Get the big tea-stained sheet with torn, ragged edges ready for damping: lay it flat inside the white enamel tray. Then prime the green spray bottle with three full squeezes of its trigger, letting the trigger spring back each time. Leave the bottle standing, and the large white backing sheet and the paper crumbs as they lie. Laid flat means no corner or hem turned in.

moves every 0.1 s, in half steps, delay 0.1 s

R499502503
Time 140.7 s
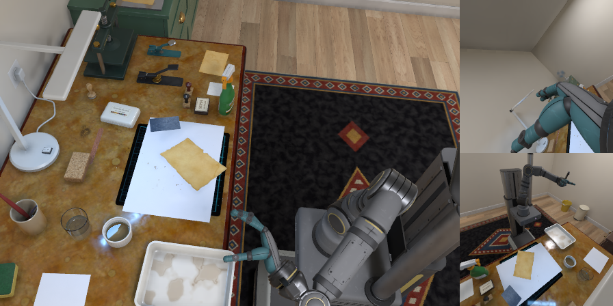C555 R514706339402488515517483597081t513490603i518589604m503590605e604704366

R484504508498496501500
R462506515498492504500
R429510527496486508500
R404512536494480513500
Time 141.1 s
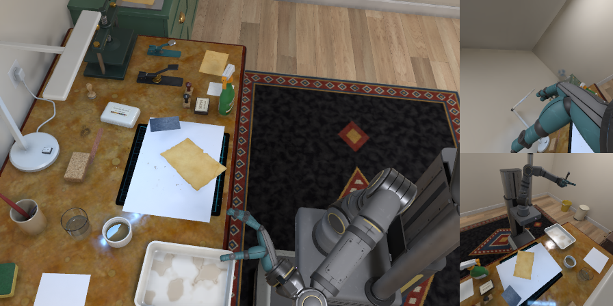C555 R511706340402487513515484598081t513490603i518589604m503590605e603704367

R386518549492476513500
R376524560490472511500
R375532568488472508500e475508480
R377538576488470503500e472508480
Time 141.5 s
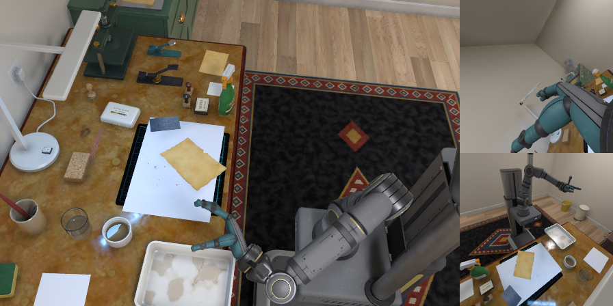C555 R493708347402480501503488599081t513490603i518589604m503590605e601705364

R386546582486472497500
R394554591483476489500
R406564597483480485500
R417570603481482482500
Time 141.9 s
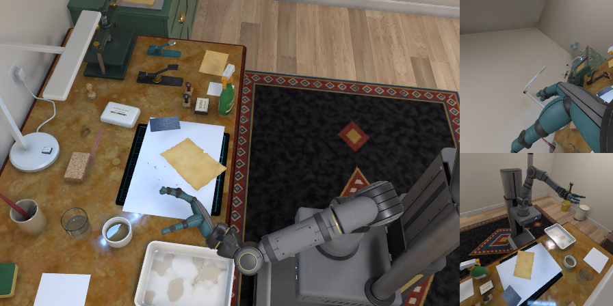C555 R475715359403481489489496599081t513490603i518589604m503590605e596707360

R429576607480484480500
R439580612476488478500
R452584613474492474500
R463588615472494473500
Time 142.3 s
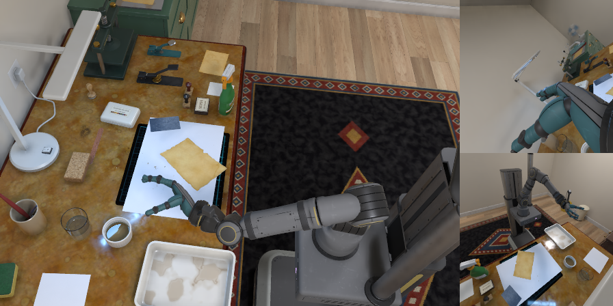C555 R464727375402489482481509598081t513490603i518589604m503590605e589708360

R476590616471498471500
R486590617470500469500
R496592615469504470500
R506592615468506469500
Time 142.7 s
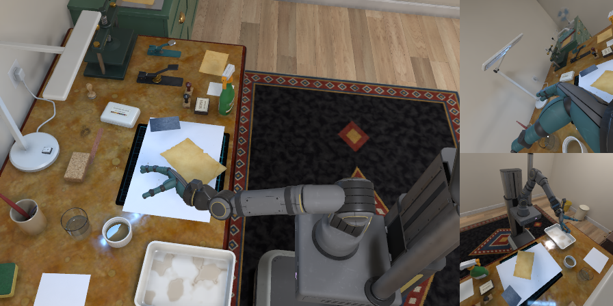C555 R460741393402501481482526595081t513490603i518589604m503590605e583708364

R517592613468510469500
R525592611468510469500
R534590607467512471500
R541590602467516471500
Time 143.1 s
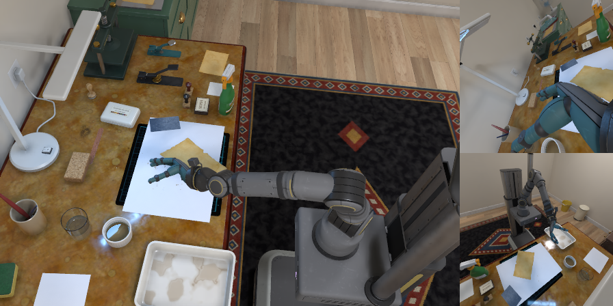C555 R462755410402514485493545589081t513490603i518589604m503590605e578708369

R549588600464518471500
R555586595464520471500
R563584593464522471500
R570582588464522471500
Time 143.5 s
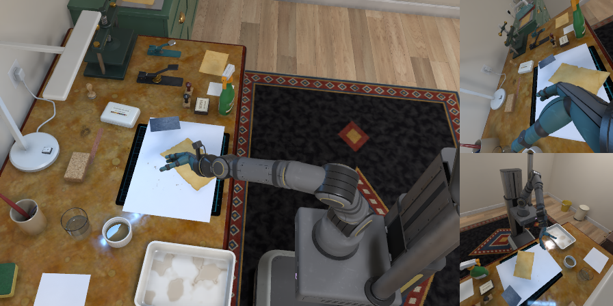C555 R470769426404527490509561578081t513490603i518589604m503590605e575709373

R573578582467524471500
R575574575465526473500
R580570567466526474500
R584566562466528474500
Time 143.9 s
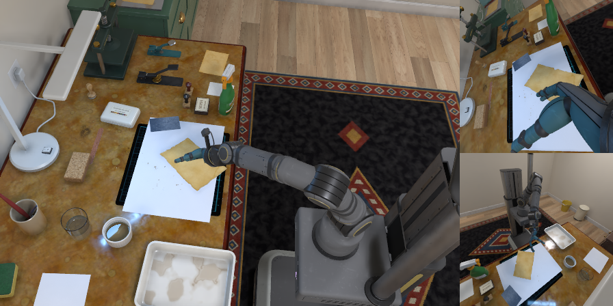C555 R481781439408540496528572563081t513490603i518589604m503590605e569711373

R588564557466528474500
R590560553466528474500
R591556548467528476500
R591552541469530475500
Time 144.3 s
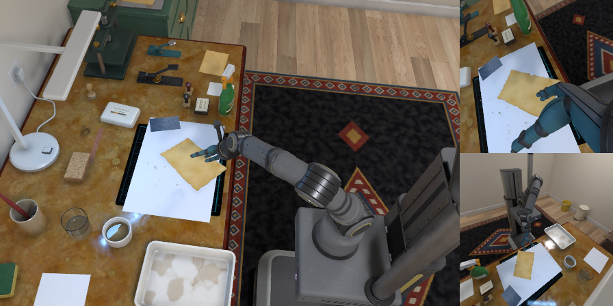C555 R495791448414552501547577543081t513490603i518589604m503590605e565714376

R592548535469530475500
R592546531469532475500
R590542527469530478500
R586540522472528480500
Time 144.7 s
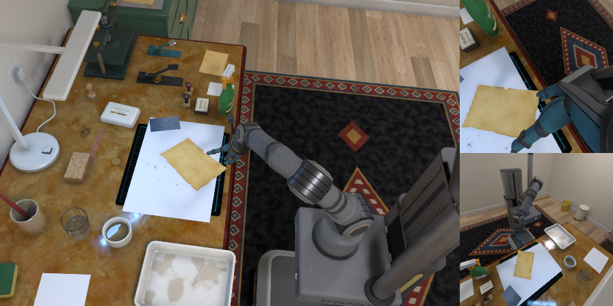C555 R510799454422563505562575521081t513490603i518589604m503590605e561716379

R577534519475526483500
R569530517477522484500
R556526513481518486500
R545520511485514488500
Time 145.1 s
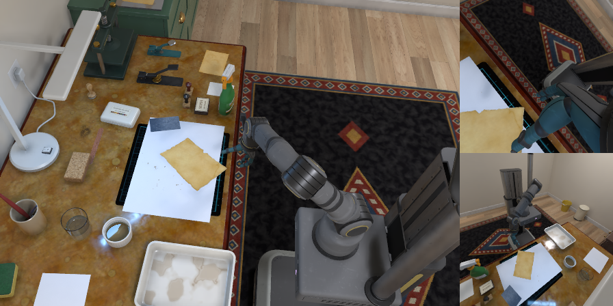C555 R523804457430571506571570501081t513490603i518589604m503590605e559718383

R532516508490510492500
hold
hold
hold
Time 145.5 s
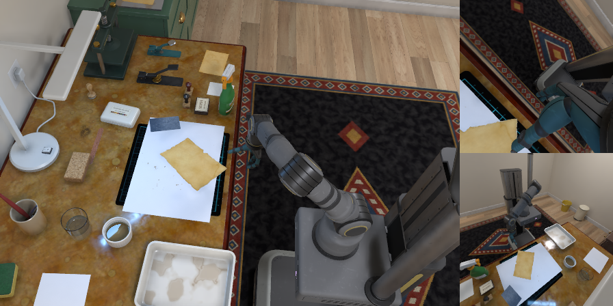C555 R528807458433574506574567494081t513490603i518589604m503590605e557719386

hold
hold
hold
R498504501
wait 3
R496510501499500496500t500501500
R493518500500502493500t500507502i500495501m500497500
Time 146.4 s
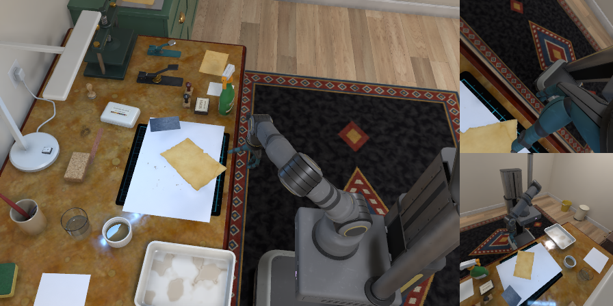C555 R528807458433574506574567494081t513490603i518589604m503590605e557720387

R487528499500502488500t500502501i500498501m500498500
R483536499498502487500t500509502i500497501m500498500
R480540499499500484500t500522502i500490503m500493501
R477544498499500484500t500504500i500495500m500495500
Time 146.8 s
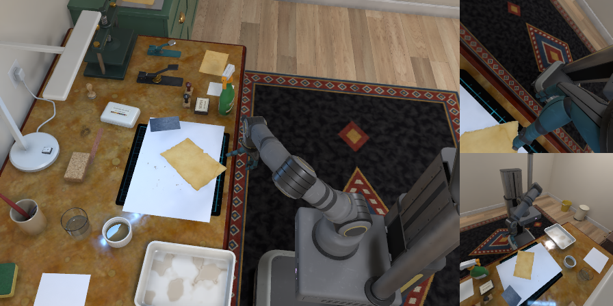C555 R526811458438578506578563493079t513495605i518586605m503588605e554723387

R479542497499500484500m500495500
R480540499497500485500t500492498i500501499m500496500
R483540499500500488500t500497499i500500499m500500499
R484542498499500491500t500511501i500493501m500496500
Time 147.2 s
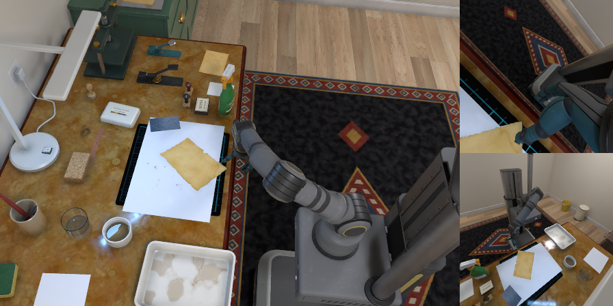C555 R523817458445583505583555492069t513499605i518581606m504581606e549729387

R486542500t500500499i500499500m500498500
R488542500t500507500i500496500m500496500
R491530501t501516499i500490500m500493500
R496518501t500496500i500501500m500501500
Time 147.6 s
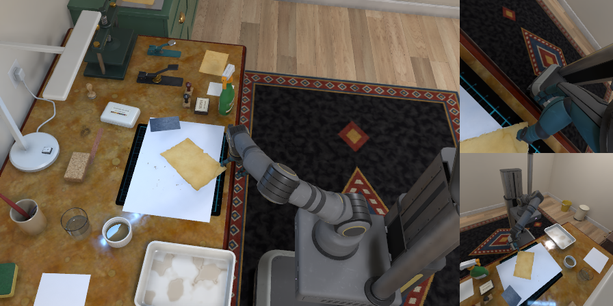C555 R521824457448585505585553492060t513505605i518576606m504578605e545734389

Rm500502500
Ri500508499
Ri500503499
hold
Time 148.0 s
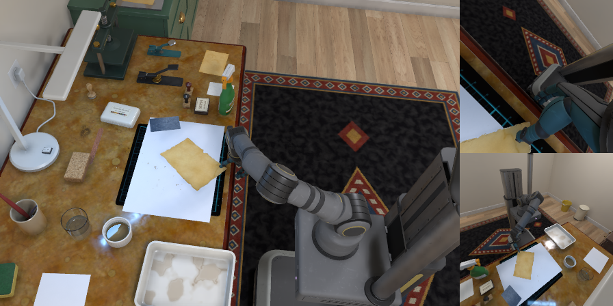C555 R521825457447585505585553492065t513501605i518578606m504578605e545735389

R500504500
R500506500
R500508500
R501510502
R501510502
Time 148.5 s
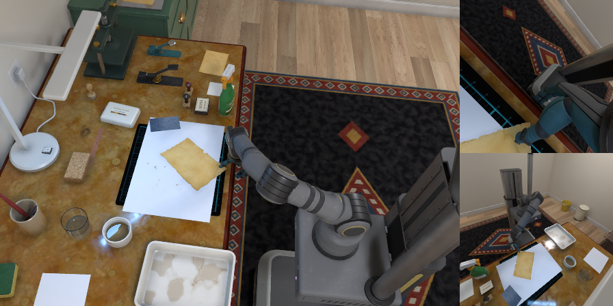C555 R521825457447585505584553492066t513500605i518579605m504579605e545735389

R500510500
R500510500
R500510500
R500510500
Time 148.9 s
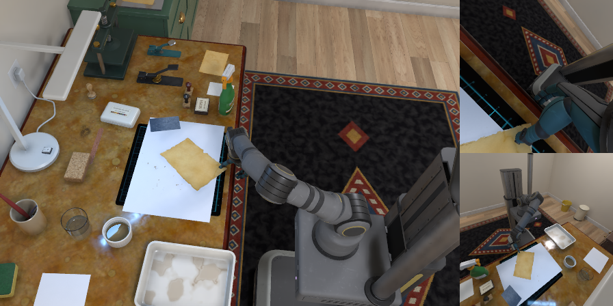C555 R521827458447585505584553492066t513500605i518579605m504579605e544736389

R500510500
R500510500
R500512500t500501500
R500502500
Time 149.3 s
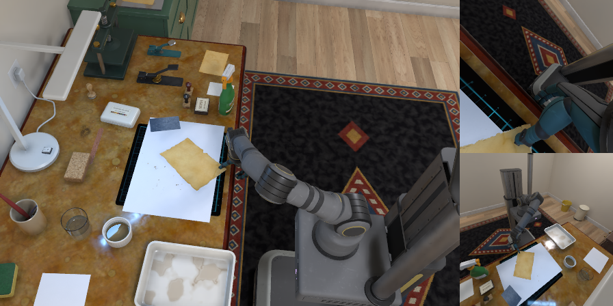C555 R521828458447585505584553492068t512498605i518579605m504579605e544736390

Rt500504500
hold
Rt501505500
R498502501
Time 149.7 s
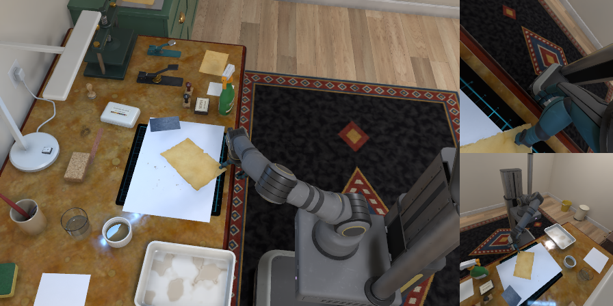C555 R521827457447585505584553492067t513499604i518579605m504579605e544736390

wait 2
R504504499
R512506500
R518506498
R521506498
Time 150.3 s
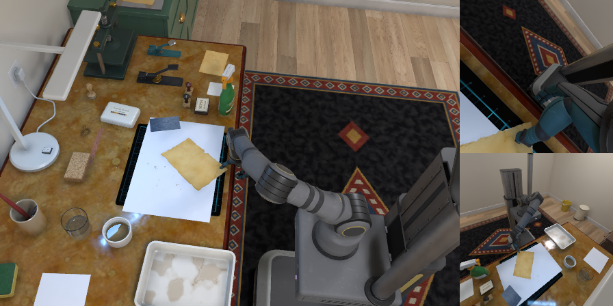C555 R522827457447585505584553492066t513500604i518579605m504579605e544736390

R523506499t500503501
R525508498
R527510497
R527510497t500505501
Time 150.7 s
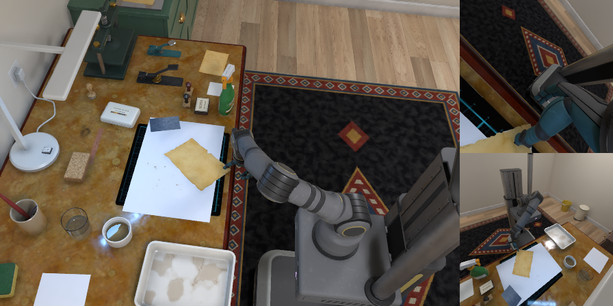C555 R525828457447585505584553492069t513497604i518579605m504579605e545734389

R527510497t500507501
R525508498
R527506497
R525506498
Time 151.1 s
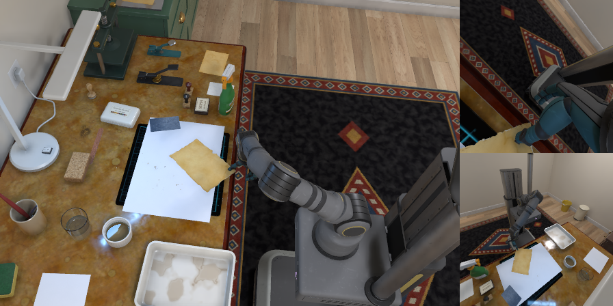C555 R530829457447585505584553492067t513500605i518579605m504579605e546733390

R521496498
R512486500
R506478501t500501500
R503476501t500498500
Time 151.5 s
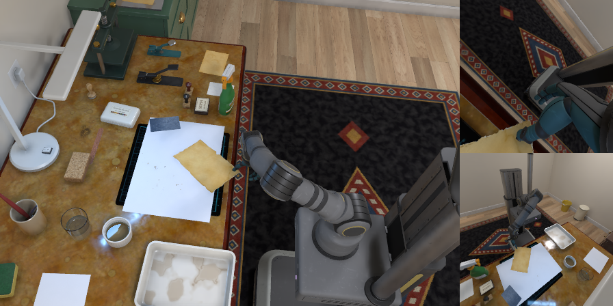C555 R533827456447585505584553492063t513503605i518579605m504579605e547731389

R501482502t500497499
hold
hold
Rt500499500
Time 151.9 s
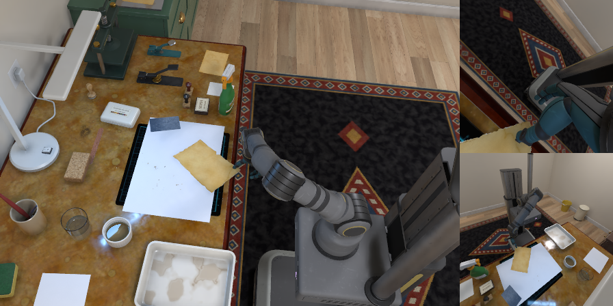C555 R533824456447585505584553492065t513501604i518579605m504579605e548730388

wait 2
R497502499501500504500t500503500i500498500m500499500
R494500502501500509500t500506500i500496500
R491500501502500513500t500505500i500495500m500495500
R491498501501500516500t500506500i500494500m500495500
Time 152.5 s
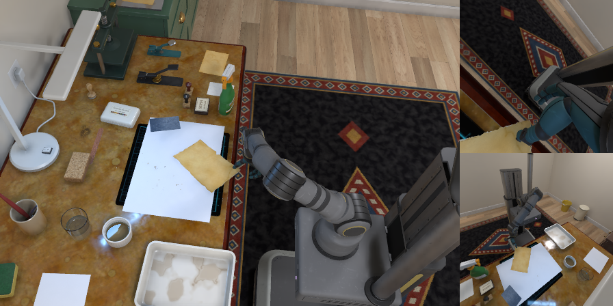C555 R532824456445583505583555492061t513504604i518576605m504578605e549729389

R491500501501500516500i500495500m500495500
R491498501501500516500t500505500i500494500m500495500
R491500501501500516500t500505500i500495500m500495500
R491498501502500518500t500505500i500495500m500495500
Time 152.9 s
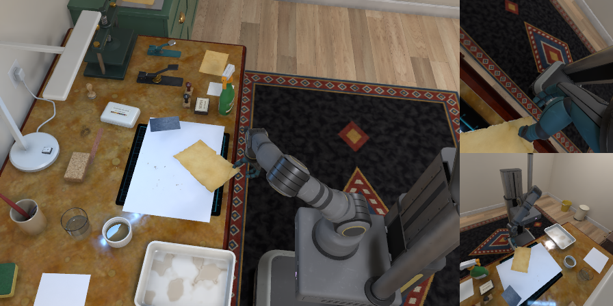C555 R531824457439579506579561493051t513508604i518570605m504572605e551726390

R491500501502500518500t500505500i500495500m500495500
R491498501502500518500t500504500i500495500m500495500
R491498501501500516500t500504500i500495500m500495500
R492498503501500516500t500504500i500495500m500495500
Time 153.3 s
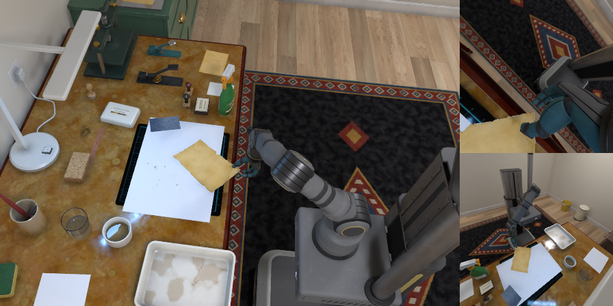C555 R529823457431572507572570493038t513514604i518564605m504566605e553724391

R491500501501500516500t500504500i500495500m500495500
R491500501501500516500t500504500i500495500m500495500
R491500501503500515500t500504500i500496500m500495500
R489500502501500516500t500504500i500496500m500495500
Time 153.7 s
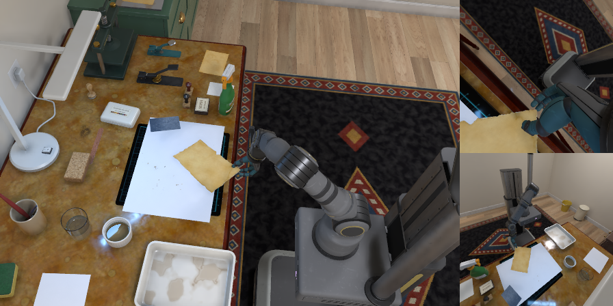C555 R527822457425565507565576494028t513518604i518558605m504560605e556722393

R491500501503500515500t500504500i500496500m500495500
R492500503503500515500t500504500m500495500
Rt500504500i500498500
Rt500501500m500499500
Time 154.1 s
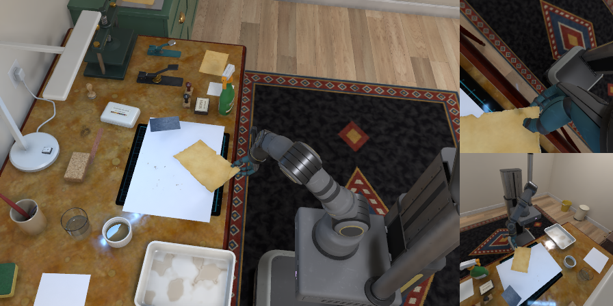C555 R526821457420559508559581495019t513523604i518553605m504554605e558720395

R498502501499500503500t500504499i500497499m500499499
Rt500504500i500497500m500497500
Ri500496500m500495500
Rt500503500
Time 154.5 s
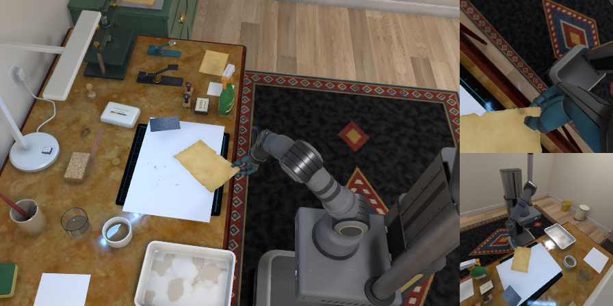C555 R525821457418557508557582495012t513526604i518551605m504551605e558720396

Rt499504500i500496500m500495500
Rt499504500i500496500m500495500
Rt500504500i500496500m500495500
Rt500504500i500495500m500495500
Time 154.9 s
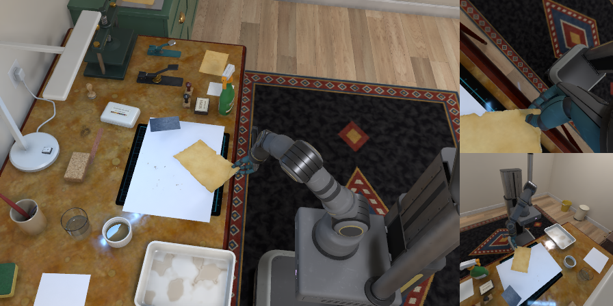C555 R525821457418557508557582495003t512530604i518547605m504546605e558720396

Rt500504500i500495500m500495500
Rt500504500i500495499m500495500
Rt500505500i500494499m500495500
Rt500506499
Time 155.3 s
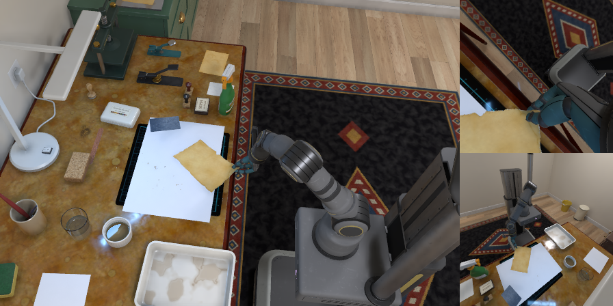C555 R525821457418557508557582495000t513532605i518543606m504541606e558720396

Rt500507500
Rt500508498m500496498
Rt501509497i499496498
Rt501509497
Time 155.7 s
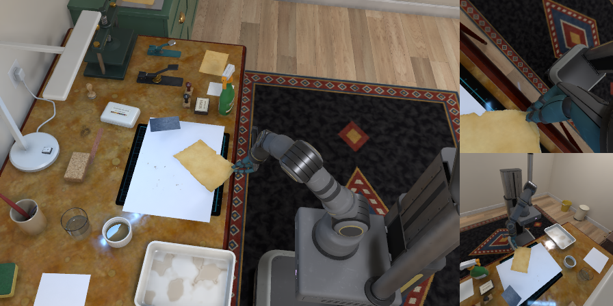C555 R525821457418557508557582495000t512532606i518542605m503539607e558720396

hold
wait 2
R499484498
R497464499
R494440499
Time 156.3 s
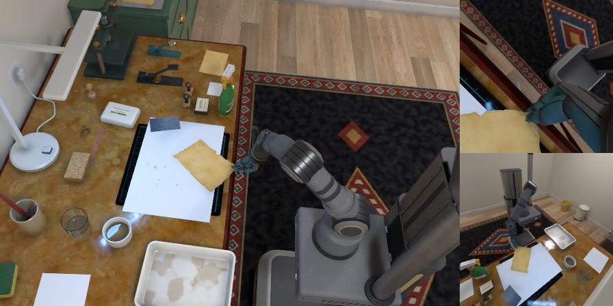C555 R525820457418557508557582495000t512532606i518541605m503539606e558719396

R494424502e530470466
R491416501
R491414501
R491418501
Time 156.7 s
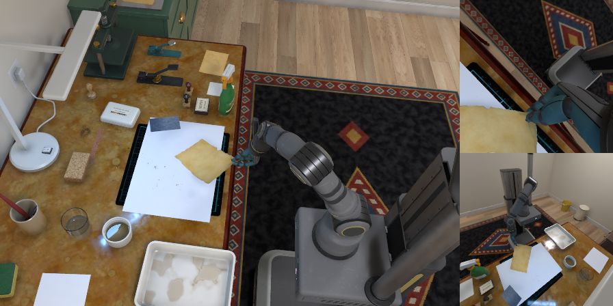C555 R524808457418557508557582495000t512532606i518541605m503539606e563715391

R494428502
R497452502
R498476501
hold
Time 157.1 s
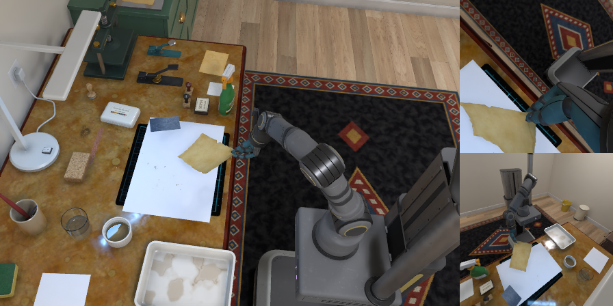C555 R524797457418557508557582495000t512532606i518541605m503539606e568711388

hold
hold
R496478501
R490452499
R477424487500496500500
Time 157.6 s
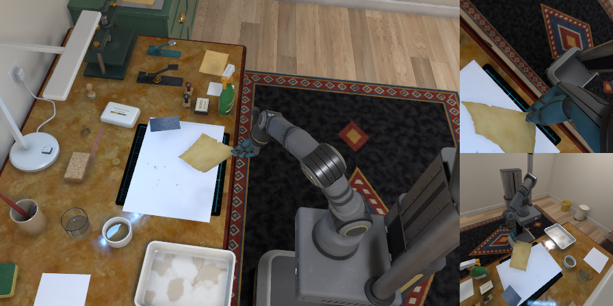C555 R523796457418557508557582495000t512532606i518541605m503539606e569710387

R465416468499492498500
R451432436499486498500
R440456408499480498500e538484463
R437478386499474498500e540486462
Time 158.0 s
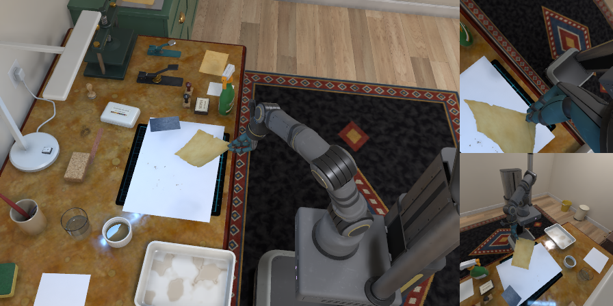C555 R519783453419558505558582497000t512532606i518541605m503539606e575707384

R439488375499472498500e539488465
R448494369499470498500e541488468
R454494365499470498500
R462494362499470498500
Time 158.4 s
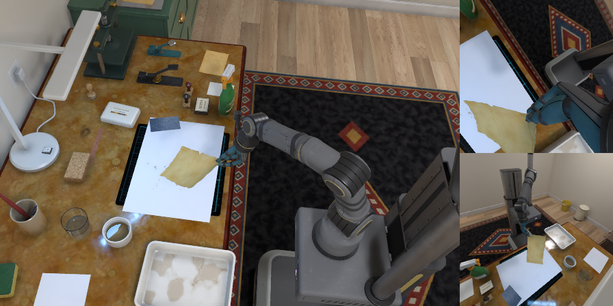C555 R509780434419559493558581505000t512532606i518541605m503539606e581705378

R469496362499470498500
R477496359499470498500
R486496358501470497500
R495494357501470497500
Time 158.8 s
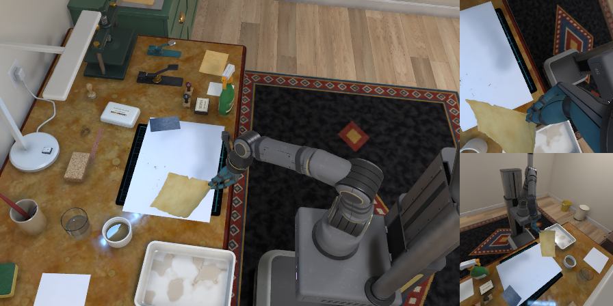C555 R504779411422559481558580514000t512532606i518541605m503539606e587704372

R502492357501468497500
R512494358499468498500
R520496363499468498500
R525514371499470498500
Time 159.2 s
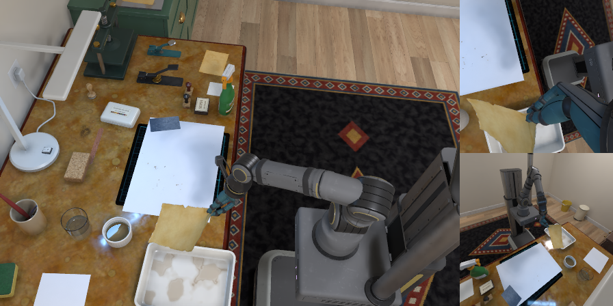C555 R504778388427561468556579524000t512532606i518541605m503539606e593706362

R530538385499472498500e539510472
R523574418499478498500e514502493
R516604451e487496513
R508620480e463494520
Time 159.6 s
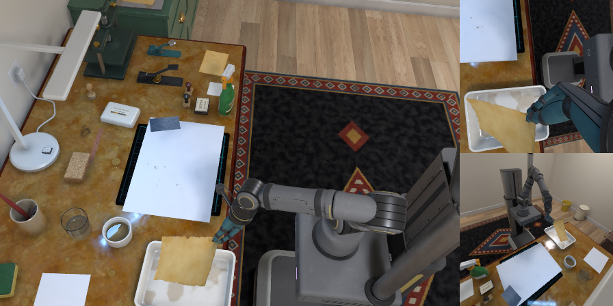C555 R509782369433561458552579533000t512532606i518541605m503539606e599708356

R504618495e450498518
R503604501500500500500e449504510
R502588503e452508500
R502570503e461510495
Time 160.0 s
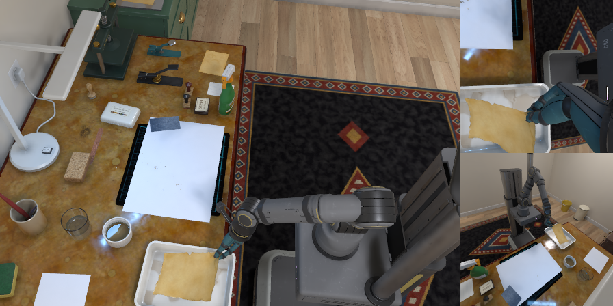C555 R510800366435561456551579534000t512532606i518541605m503539606e592708358

R502554503e468510495
R499534503
R499518503
hold
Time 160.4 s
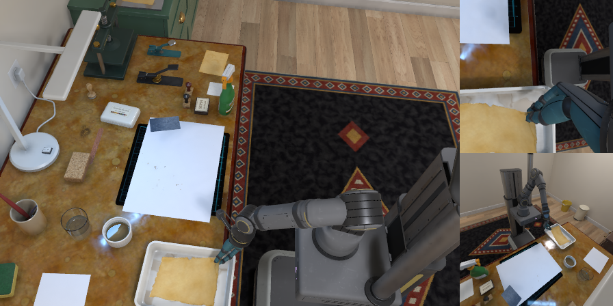C555 R510809366434561456551579534000t512532606i518541605m503539606e586710358

hold
hold
R497504499
R496504501
R492504498
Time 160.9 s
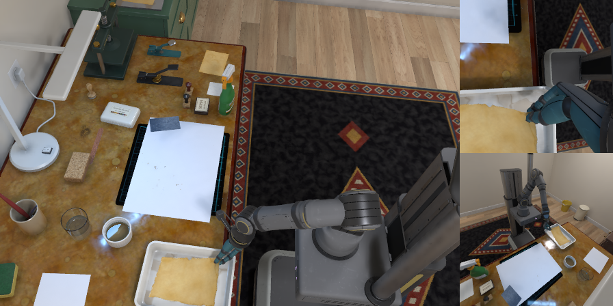C555 R510810366434561456551579534000t512532606i518541605m503539606e585710358

R490502499
R492502498
R492502498
hold
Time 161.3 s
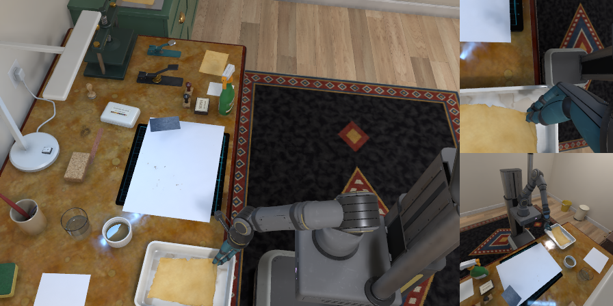C555 R509810365435561456551579534000t512532606i518541605m503539606e585710357

hold
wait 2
Rt501508498i500498499m500499499
Rt501503498i500503500m500505499
Rt501496499i500510501m500512499
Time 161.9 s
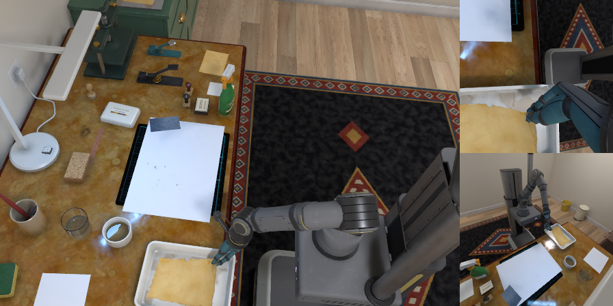C555 R508810365435561456551579534000t512532606i518541605m503539606e584711356

Rt501494499i500512501m500513500
Rt501493499i500513499m500511500
Rt500496500i500506499m500505500
hold
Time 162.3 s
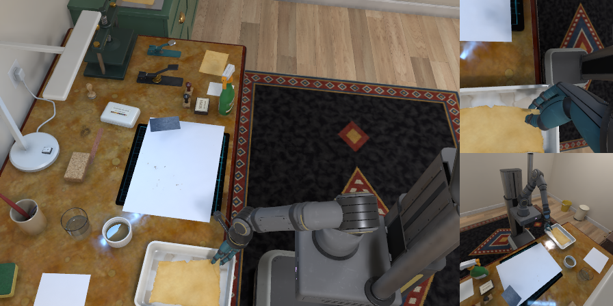C555 R508810365434561456551579534011t513528605i518551606m503551605e584711356

hold
R502502503t500497500i500502500m500503500
R507500507
R515496512t500495500i500505500m500505500
R523492516t500496500
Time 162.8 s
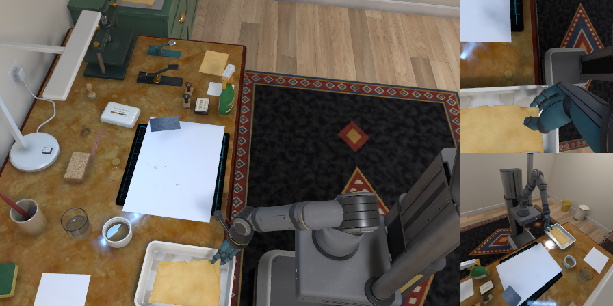C555 R509810366434561456551579534019t513524605i518555605m503555605e585710357

R528482520t500495500i500505500m500504500
R528468520t500491500i500508500m500508500
R524452518t500496500i500504500m500504500
R519440514t500492500i500508500m500508500
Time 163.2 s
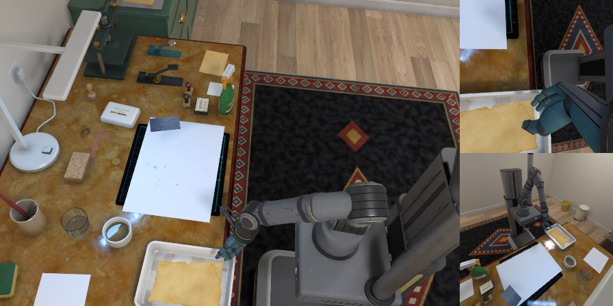C555 R513806368434561456551579534032t512517605i518562605m503562605e589707361

R514434510t500497500i500502500m500503500
R507436507t500492500i500507500m500507500
R503448505t500489500i500511500m500511500
Rt500484500i500516500m500515500
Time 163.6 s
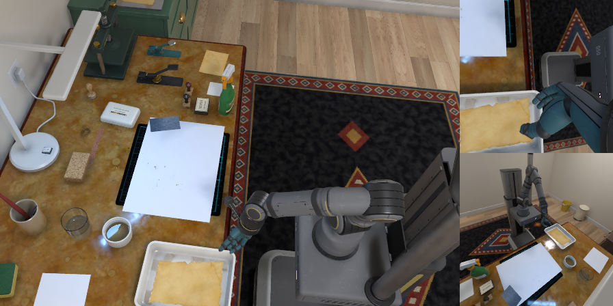C555 R516795370434562456551579534045t512511605i518568605m503568605e598706362

Rt500482499i500515500m501518500
R498498501t501485498i500511500m501514500
Ri500508499
hold
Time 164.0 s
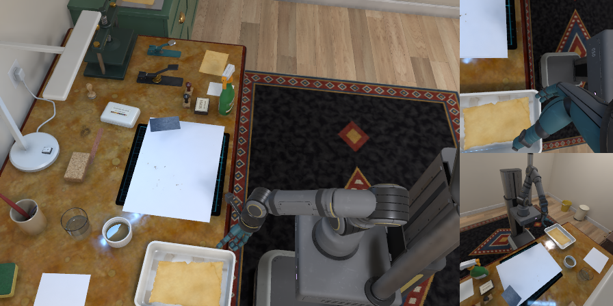C555 R516793370434561456551579534081t513492604i518586605m504587606e600707360

Rt500499500
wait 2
R497502507503500501500
R490502521507504503500
R481500544513508508500
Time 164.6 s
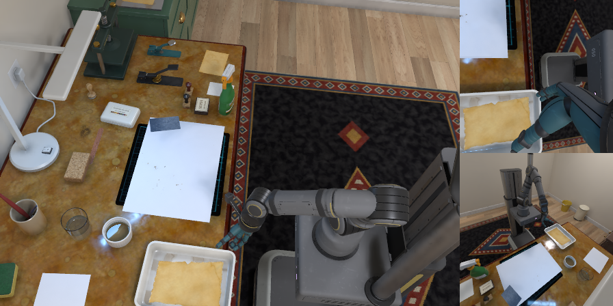C555 R516792371434562456551579534081t513490603i518589604m504589605e600707359

R470498570520514513500
R461492597530520516500e480508484
R457486624538526518500e471510481
R456478651546530523500e462512479
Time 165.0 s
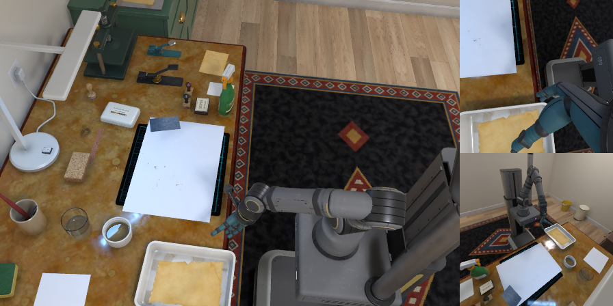C555 R511791382427561469549578540081t513490603i518589604m504589605e598707358

R457470674553534525500e451516477
R464460696561536527500e442520478
R472450709565536527500e431524483
R485440721571534525500e421528489
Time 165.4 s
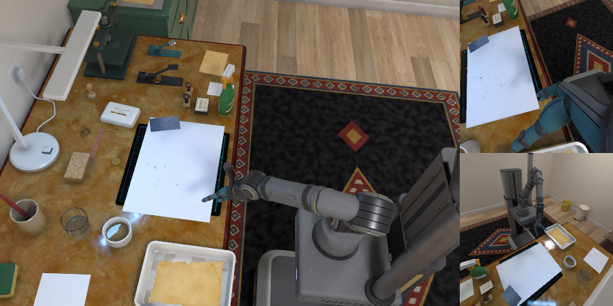C555 R504786410417555499547571552081t513490603i518589604m504589605e591709355

R497434722575530523500e412532498
R511432720574526518500e404534510
R524434712574522514500e400536523
R536440701570518509500e398538538
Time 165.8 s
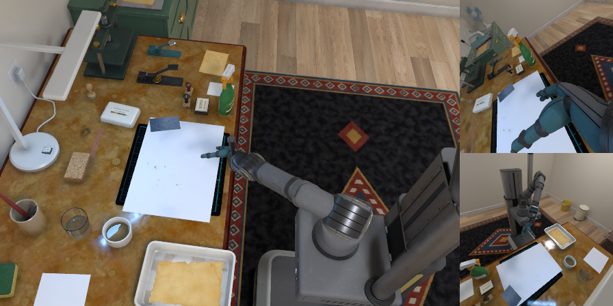C555 R503775446413539532549553569081t513490603i518589604m504589605e578713355

R546452687565512505500e399540554
R554468673559506499500e405542570
R558484658550500496500e412544581
R563502643541494493500e423544594
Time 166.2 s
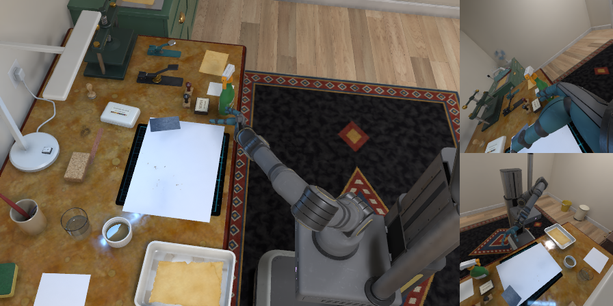C555 R510766476415523548553527581081t513490603i518589604m504589605e563719363

R569520627532492491500e435542602
R572534610523490492500e449540605
R575546597516488492500e464536605
R574550580507488493500e476534602
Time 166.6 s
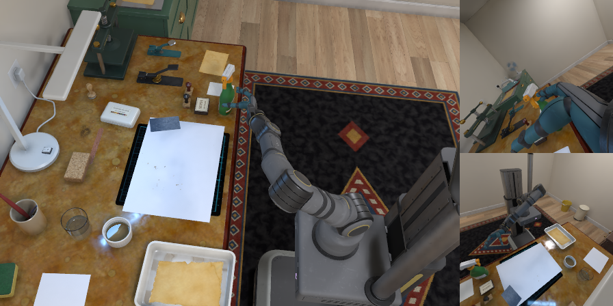C555 R520769496414518548550510586081t513490603i518589604m504589605e551726378

R572554565503488493500e486528595
R567552552498490497500e494524583
R560548540496492498500
R550542529496494498500
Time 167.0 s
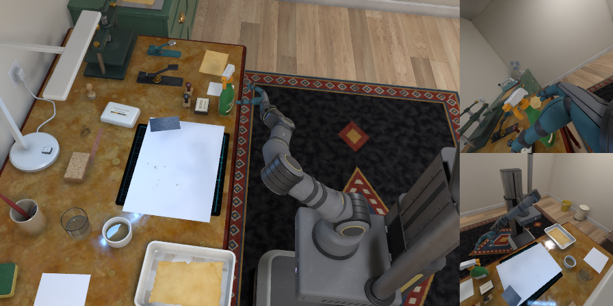C555 R530775505412519543545507589081t513490603i518589604m504589605e548731394

R536532519497494499500
R525522512497496499500
hold
hold
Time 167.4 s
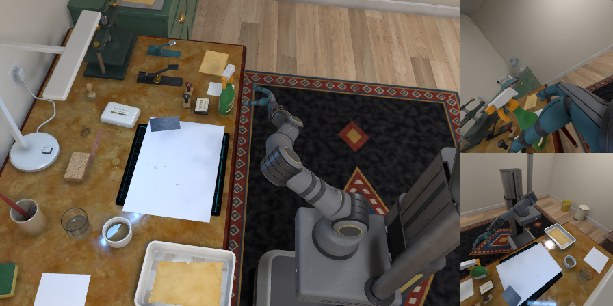C555 R537781509410521539542508590081t513490603i518589604m504589605e548733402

hold
hold
R492506517500498500500
R485510536500496500500
R472514556500494500500e499532546
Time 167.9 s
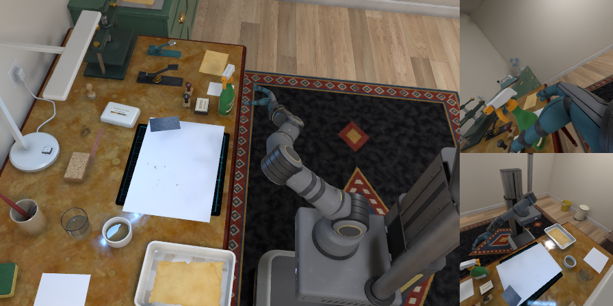C555 R537782511410521539541509591081t513490603i518589604m504589605e549733403

R460516570500492500500t500501500i500499500
R441514567
R426512558t500503501i500498501m500498500
R426506544t500505502i500496501m500499500
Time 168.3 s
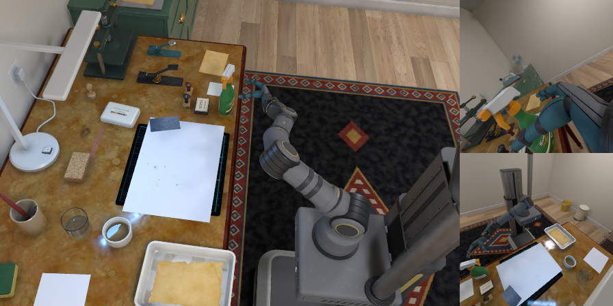C555 R530784521409521535538509592081t513490603i518588604m504589605e549739411

R432504531t500509502i500493502m500497500e495524511
R448502522t500502500i500498500m500497500e494520506
R456502517t500505501i500496501
R466502513t500498499i500501499
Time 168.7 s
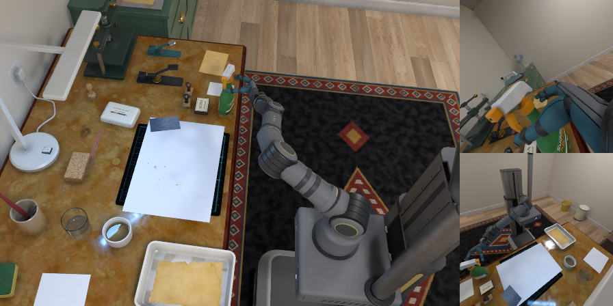C555 R520784526409521535537509592075t513497605i518583606m504586605e548743414

R473502510m500498500
hold
R492502503i500501500
hold
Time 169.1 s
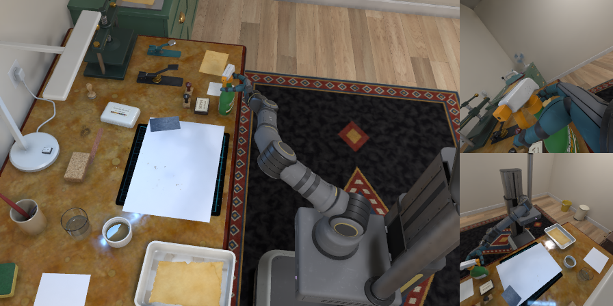C555 R516784528409521535537509592075t513496604i518583605m504584605e548745414

hold
Rt499504500i500497500m500498500
Rt500506500i500495500m500495500
hold
Rt500504500i500496500m500495500
Ri500499500m499500500
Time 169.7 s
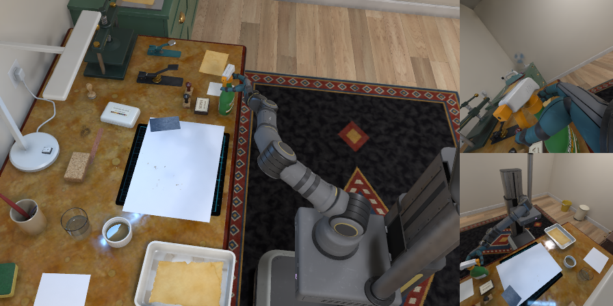C555 R516784528409521535538509592067t513500604i518579605m504580605e548745415

Rt500509501i500495501m500498500
Rt500515500i500491501m500496500
R501502502t501522498i499486500m500493499
R501502504t501523497i499484499m500492499
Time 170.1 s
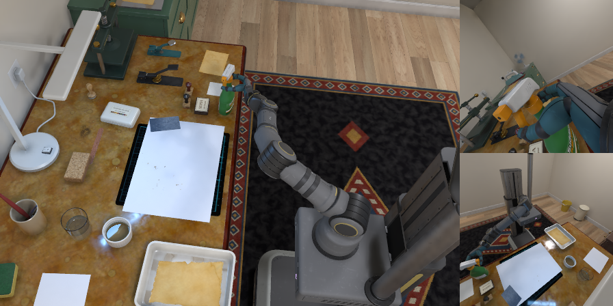C555 R516784528409521535538509592058t513506605i518577606m504577605e548745415

R503502508t502524496i499481498m500491499e508494509
R503502508t503523496i500480498m500489499
R504502507t504522495i500479497m500489499
R503502505t504522495i500480497m500489499
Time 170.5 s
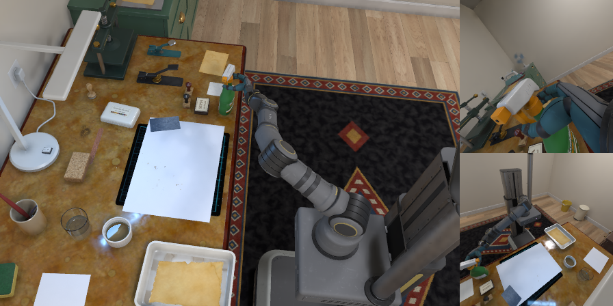C555 R516784529409521535538509592045t511514604i518571605m504571605e549744416

R503500505t505523494i499481497
hold
hold
hold
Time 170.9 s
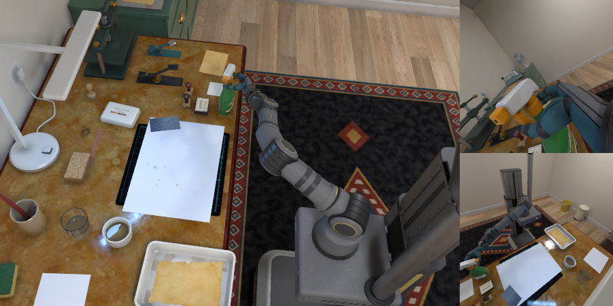C555 R517784530409521535538509592044t511513604i518570605m504569605e549744417

hold
hold
hold
R501500497
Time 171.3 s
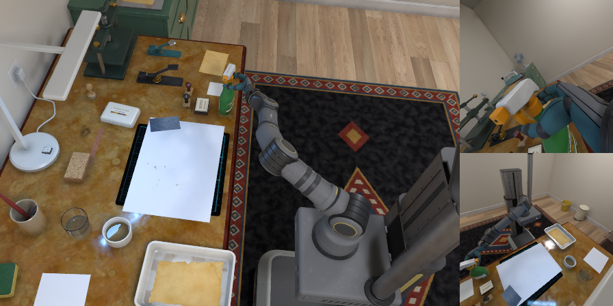C555 R517784530409521535538509592044t511513604i518570605m504569605e549744417

hold
Rt506524494
hold
hold
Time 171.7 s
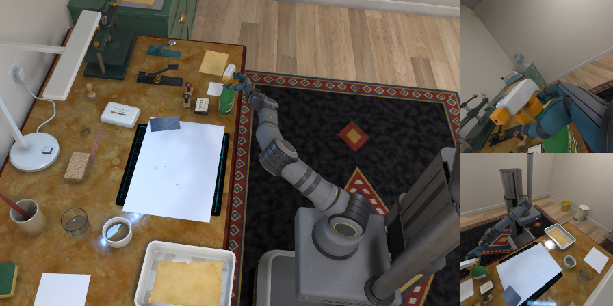C555 R517784530409521535538509592044t511513604i518570605m504569605e549744416

R498500497t503513498i500491499m500496499
R498500494t499500500i500499500m500500501
R497500492t499499500i500501500m500501500
R496500491
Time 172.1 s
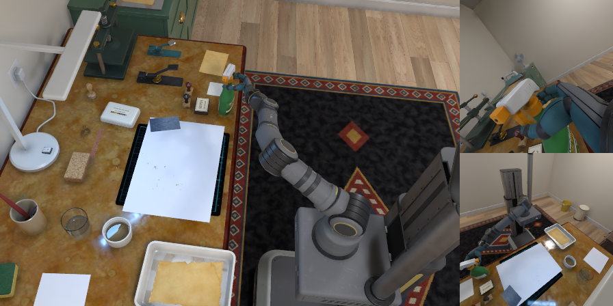C555 R516784529409521535538509592051t511508604i518572605m503571606e549744416

R497502492t500505500i500499500m500499499
R497502492t500501500i500503500m500503500
R498502494t501494500i500509500m500510500
Rt502492500i500511500m500512500
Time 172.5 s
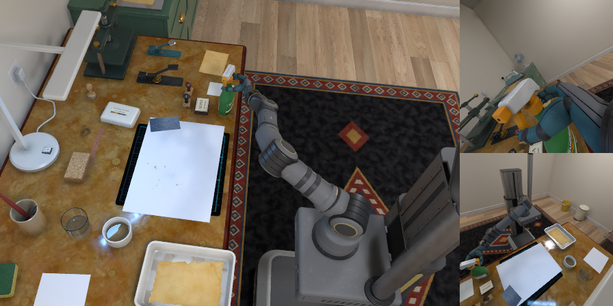C555 R516784528409521535538509592059t511504604i518576605m503575605e549744415

Rt502492500
Rt501497500i500501500m500501500
Rt500501500i500495500m500496500
hold
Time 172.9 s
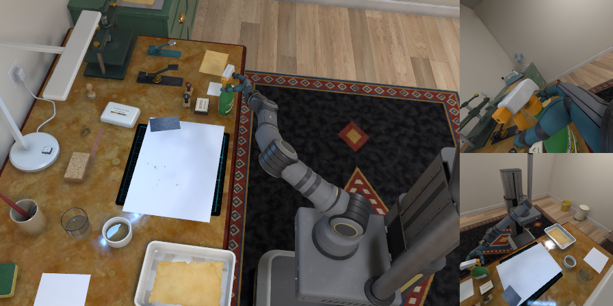C555 R516784528409521535538509592076t513496604i518584605m503584605e549743415

hold
Rt500503500i500498500m500498500
Rt500505500i500495500m500495500
hold
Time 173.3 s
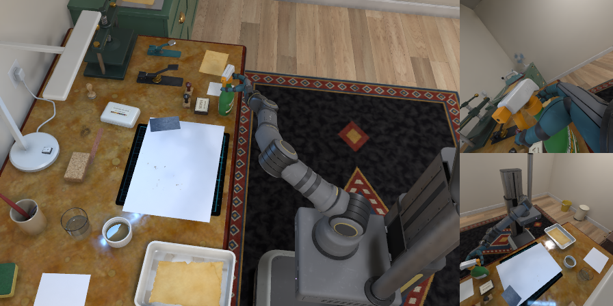C555 R516784528409521535538509592068t513499604i518580605m503580605e549743415

Rt500507501i500496501m500498500
Rt501514500i500491500m500496499
R499502503t501522499i500486500m500494499
R501502504t501525497i500483499m500492499
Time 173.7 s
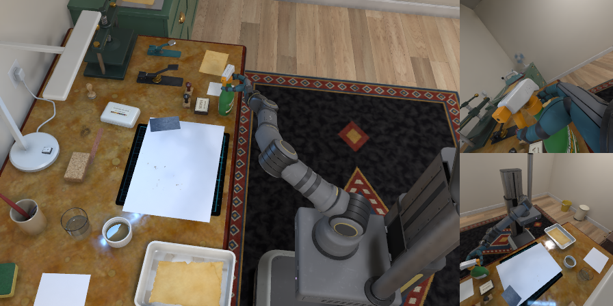C555 R516784527409521535538509592058t512505605i518576606m503575605e549743415

R503502508t502523497i499483499
R503502508t503523496i499480498m500490500
R503500508t504522495i499479497m500490499
R503500508t504523495i499479497m500490499
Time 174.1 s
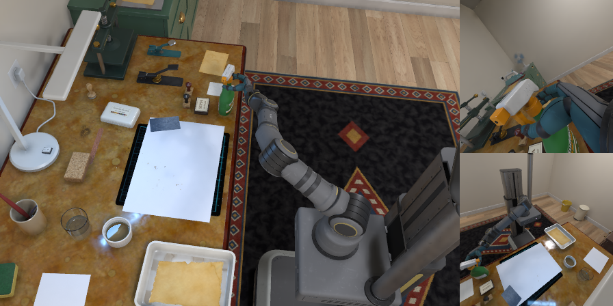C555 R516784529409521535538509592045t511513604i518570606m503570605e549744416

Rt505524495
hold
hold
hold
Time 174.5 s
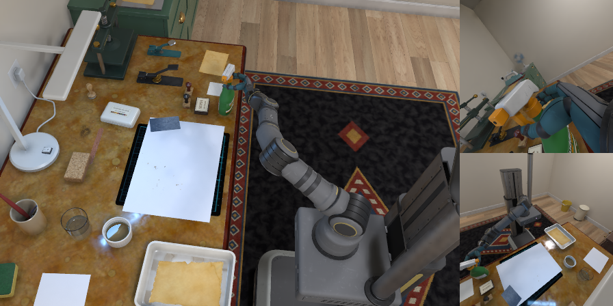C555 R517784530409521535538509592044t511512605i517569606m503568605e549744416

R499502496t503513498i500491499m500496499
R498502494t500501500i500499500m500499500
R497502492t500499500i500501500m500501500
R497502492
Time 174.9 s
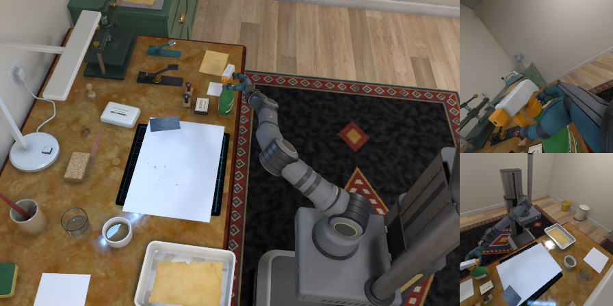C555 R516784529409521535538509592051t511507605i517571606m503570605e549744416

R497502492t500504500i500499500m500500499
R497502492t500498500i500505500m500506500
Rt501494500i500511500m500512500
Rt502493500i500512499m500512500
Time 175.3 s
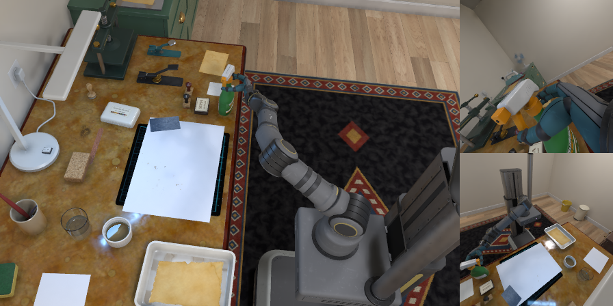C555 R516784528409521535538509592061t511502604i517576606m503575605e549743415

Rt502495500i500506499m500506500
Rt501499500i500498500m500499500
Rt500505500i500494500m500495500
Ri500494500m500495500
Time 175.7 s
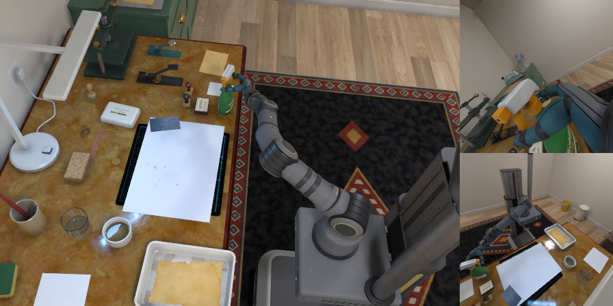C555 R516784528409521535538509592073t513497604i517583605m503582605e549743415

Rt500505500i500495500m500495500
Rt500504500m500498500
Rt500512501i500492501m500495500
Rt500504500i500497500m500499500
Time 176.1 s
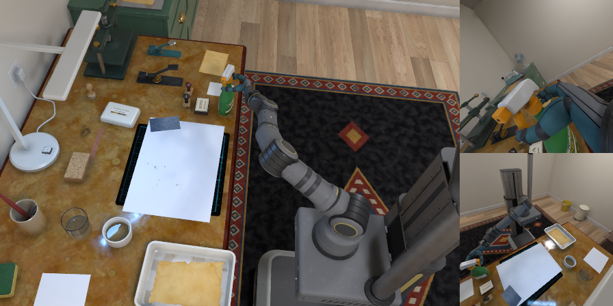C555 R516784528409521535538509592062t513503604i517577605m503577605e549743415

Rt501512500i500492500m500496500
R501504504t501521498i500486499m500494499
R502502506t502526497i500483499m500492499
R503502508t502524497
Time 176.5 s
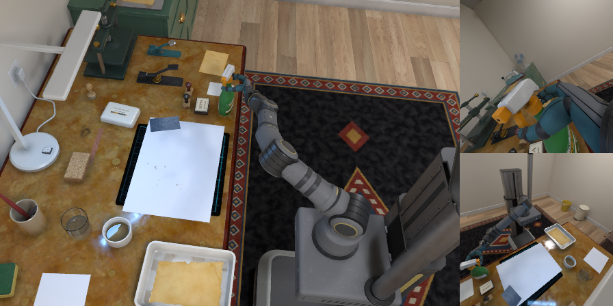C555 R516784528409521535538509592054t512508605i518574605m503574605e549743415

R503502508t503524496i499480498m500490499
R503502508t504523495i499479497m500489499
R504502507i499479497m500489499
Rt504523495
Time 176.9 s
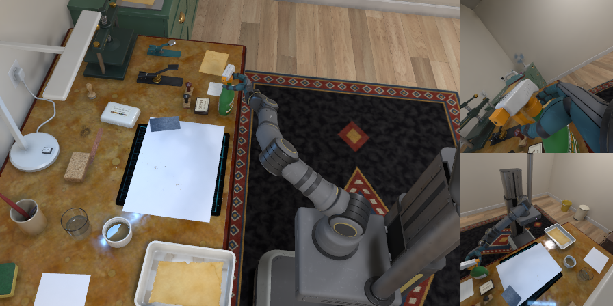C555 R516784529409521535538509592044t511513605i518570605m503569605e549744416

hold
Rt505525494i499482497m500493499
hold
hold
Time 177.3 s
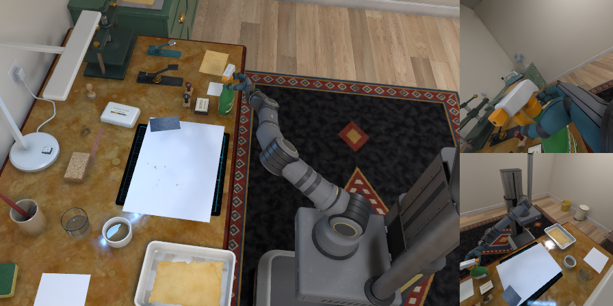C555 R517784530409521535538508592044t511512604i517569605m503568605e550744417

R498502497t504519497i500487498m500495499
R497502495t501507500i500495500m500498500
R496502493t500499500i500501500m500501500
R497502492t500501500i499500500m500499500
R497502492t500503500i500499500m500499500
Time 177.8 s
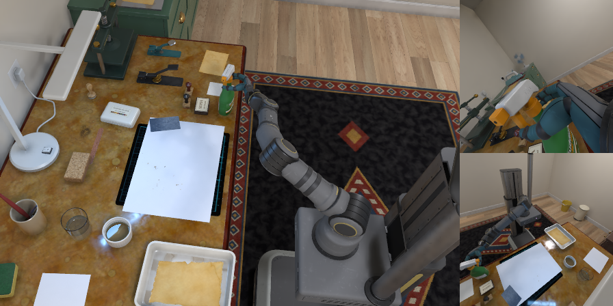C555 R516784529409521535538508592051t511507605i518571605m503570605e549744416

R497502492t500502500i500502500m500503500
Rt501496500i500508500m500509500
Rt502491500i500514499m500515499
Rt502487499m501516499
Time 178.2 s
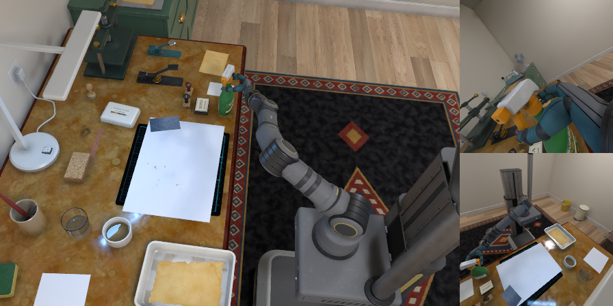C555 R516784528409521535538509592063t511501604i518578605m503577606e549743415

R499502498t501492499m501508499
Rt500498500i500500501m500501500
Rt500499500i500501500m500500501
R507502496t500498500i500502500m500502501
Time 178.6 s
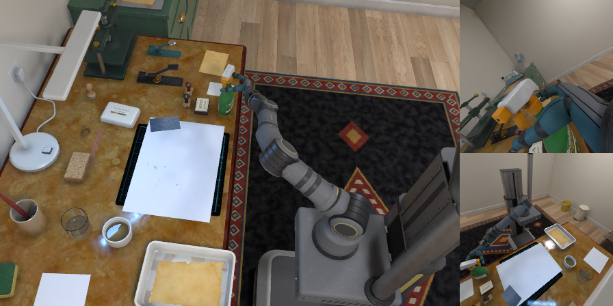C555 R516784528409521535538509592081t513492604i518587605m504587605e549743415

R514502493e496498493
R528502489
R540502484
R555500478
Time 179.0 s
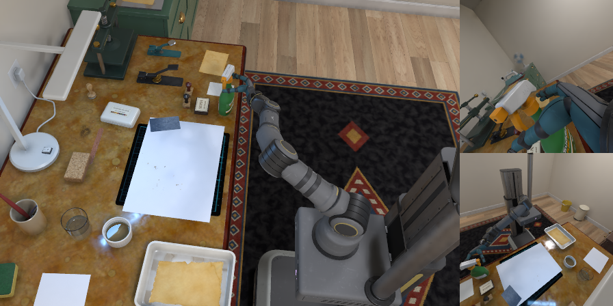C555 R519784526409521535538509592081t513490603i518588605m504589606e549742414

R565496472
R570490471e511470488
R570484471e511470488
R560480475
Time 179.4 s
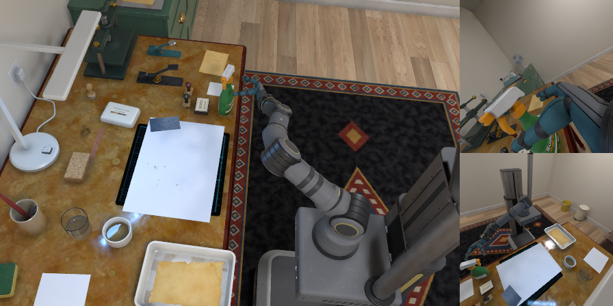C555 R529783522409521535538509592081t513490603i518588605m504589606e550739413

R551476479
R532484486
hold
hold
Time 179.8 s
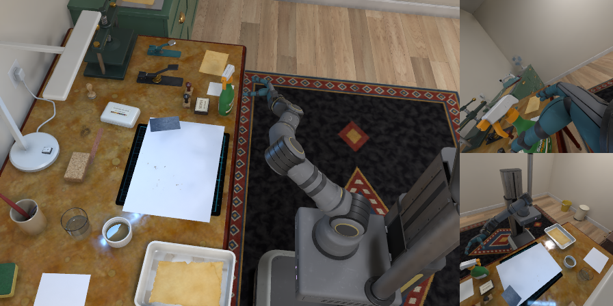C555 R536779519409521535538509592081t513490603i518588605m504589606e552734411

hold
hold
R500502500
hold
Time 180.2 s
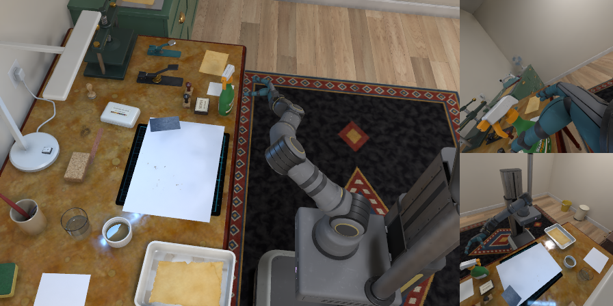C555 R537779519409521535538509592081t513490603i518588605m504589606e552734411

hold
hold
hold
hold
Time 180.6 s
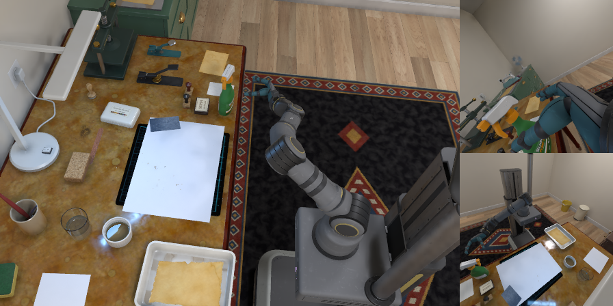C555 R537779519409521535538509592081t513490603i518588605m504589606e552734411

hold
hold
hold
hold
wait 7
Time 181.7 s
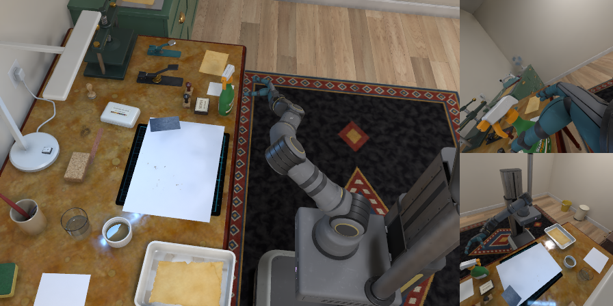C555 R537779519409521535538509592081t513490603i518588605m504589606e552734411

hold
hold
hold
hold
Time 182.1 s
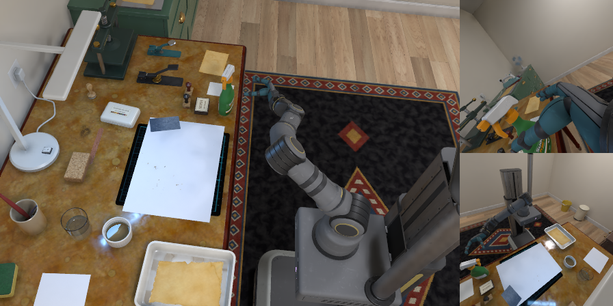C555 R537779519409521535538509592081t513490603i518588605m504589606e552734411

hold
hold
hold
hold
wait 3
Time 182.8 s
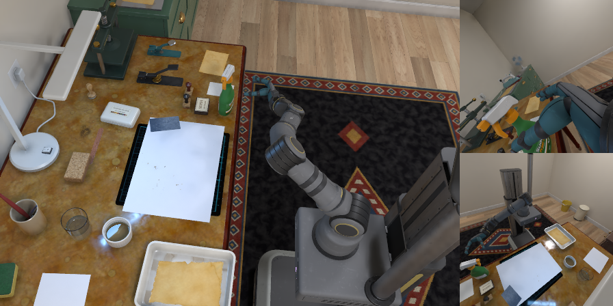C555 R537779519409521535538509592081t513490603i518588605m504589606e552734411

hold
hold
hold
hold
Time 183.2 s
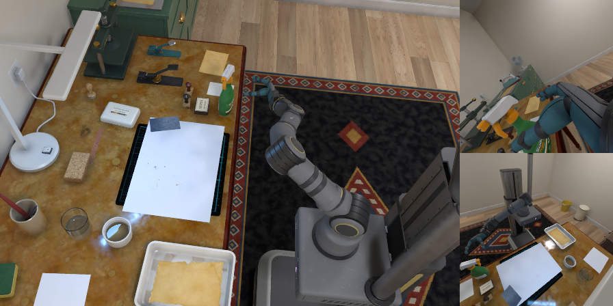C555 R537779519409521535538509592081t513490603i518588605m504589606e552734411

done
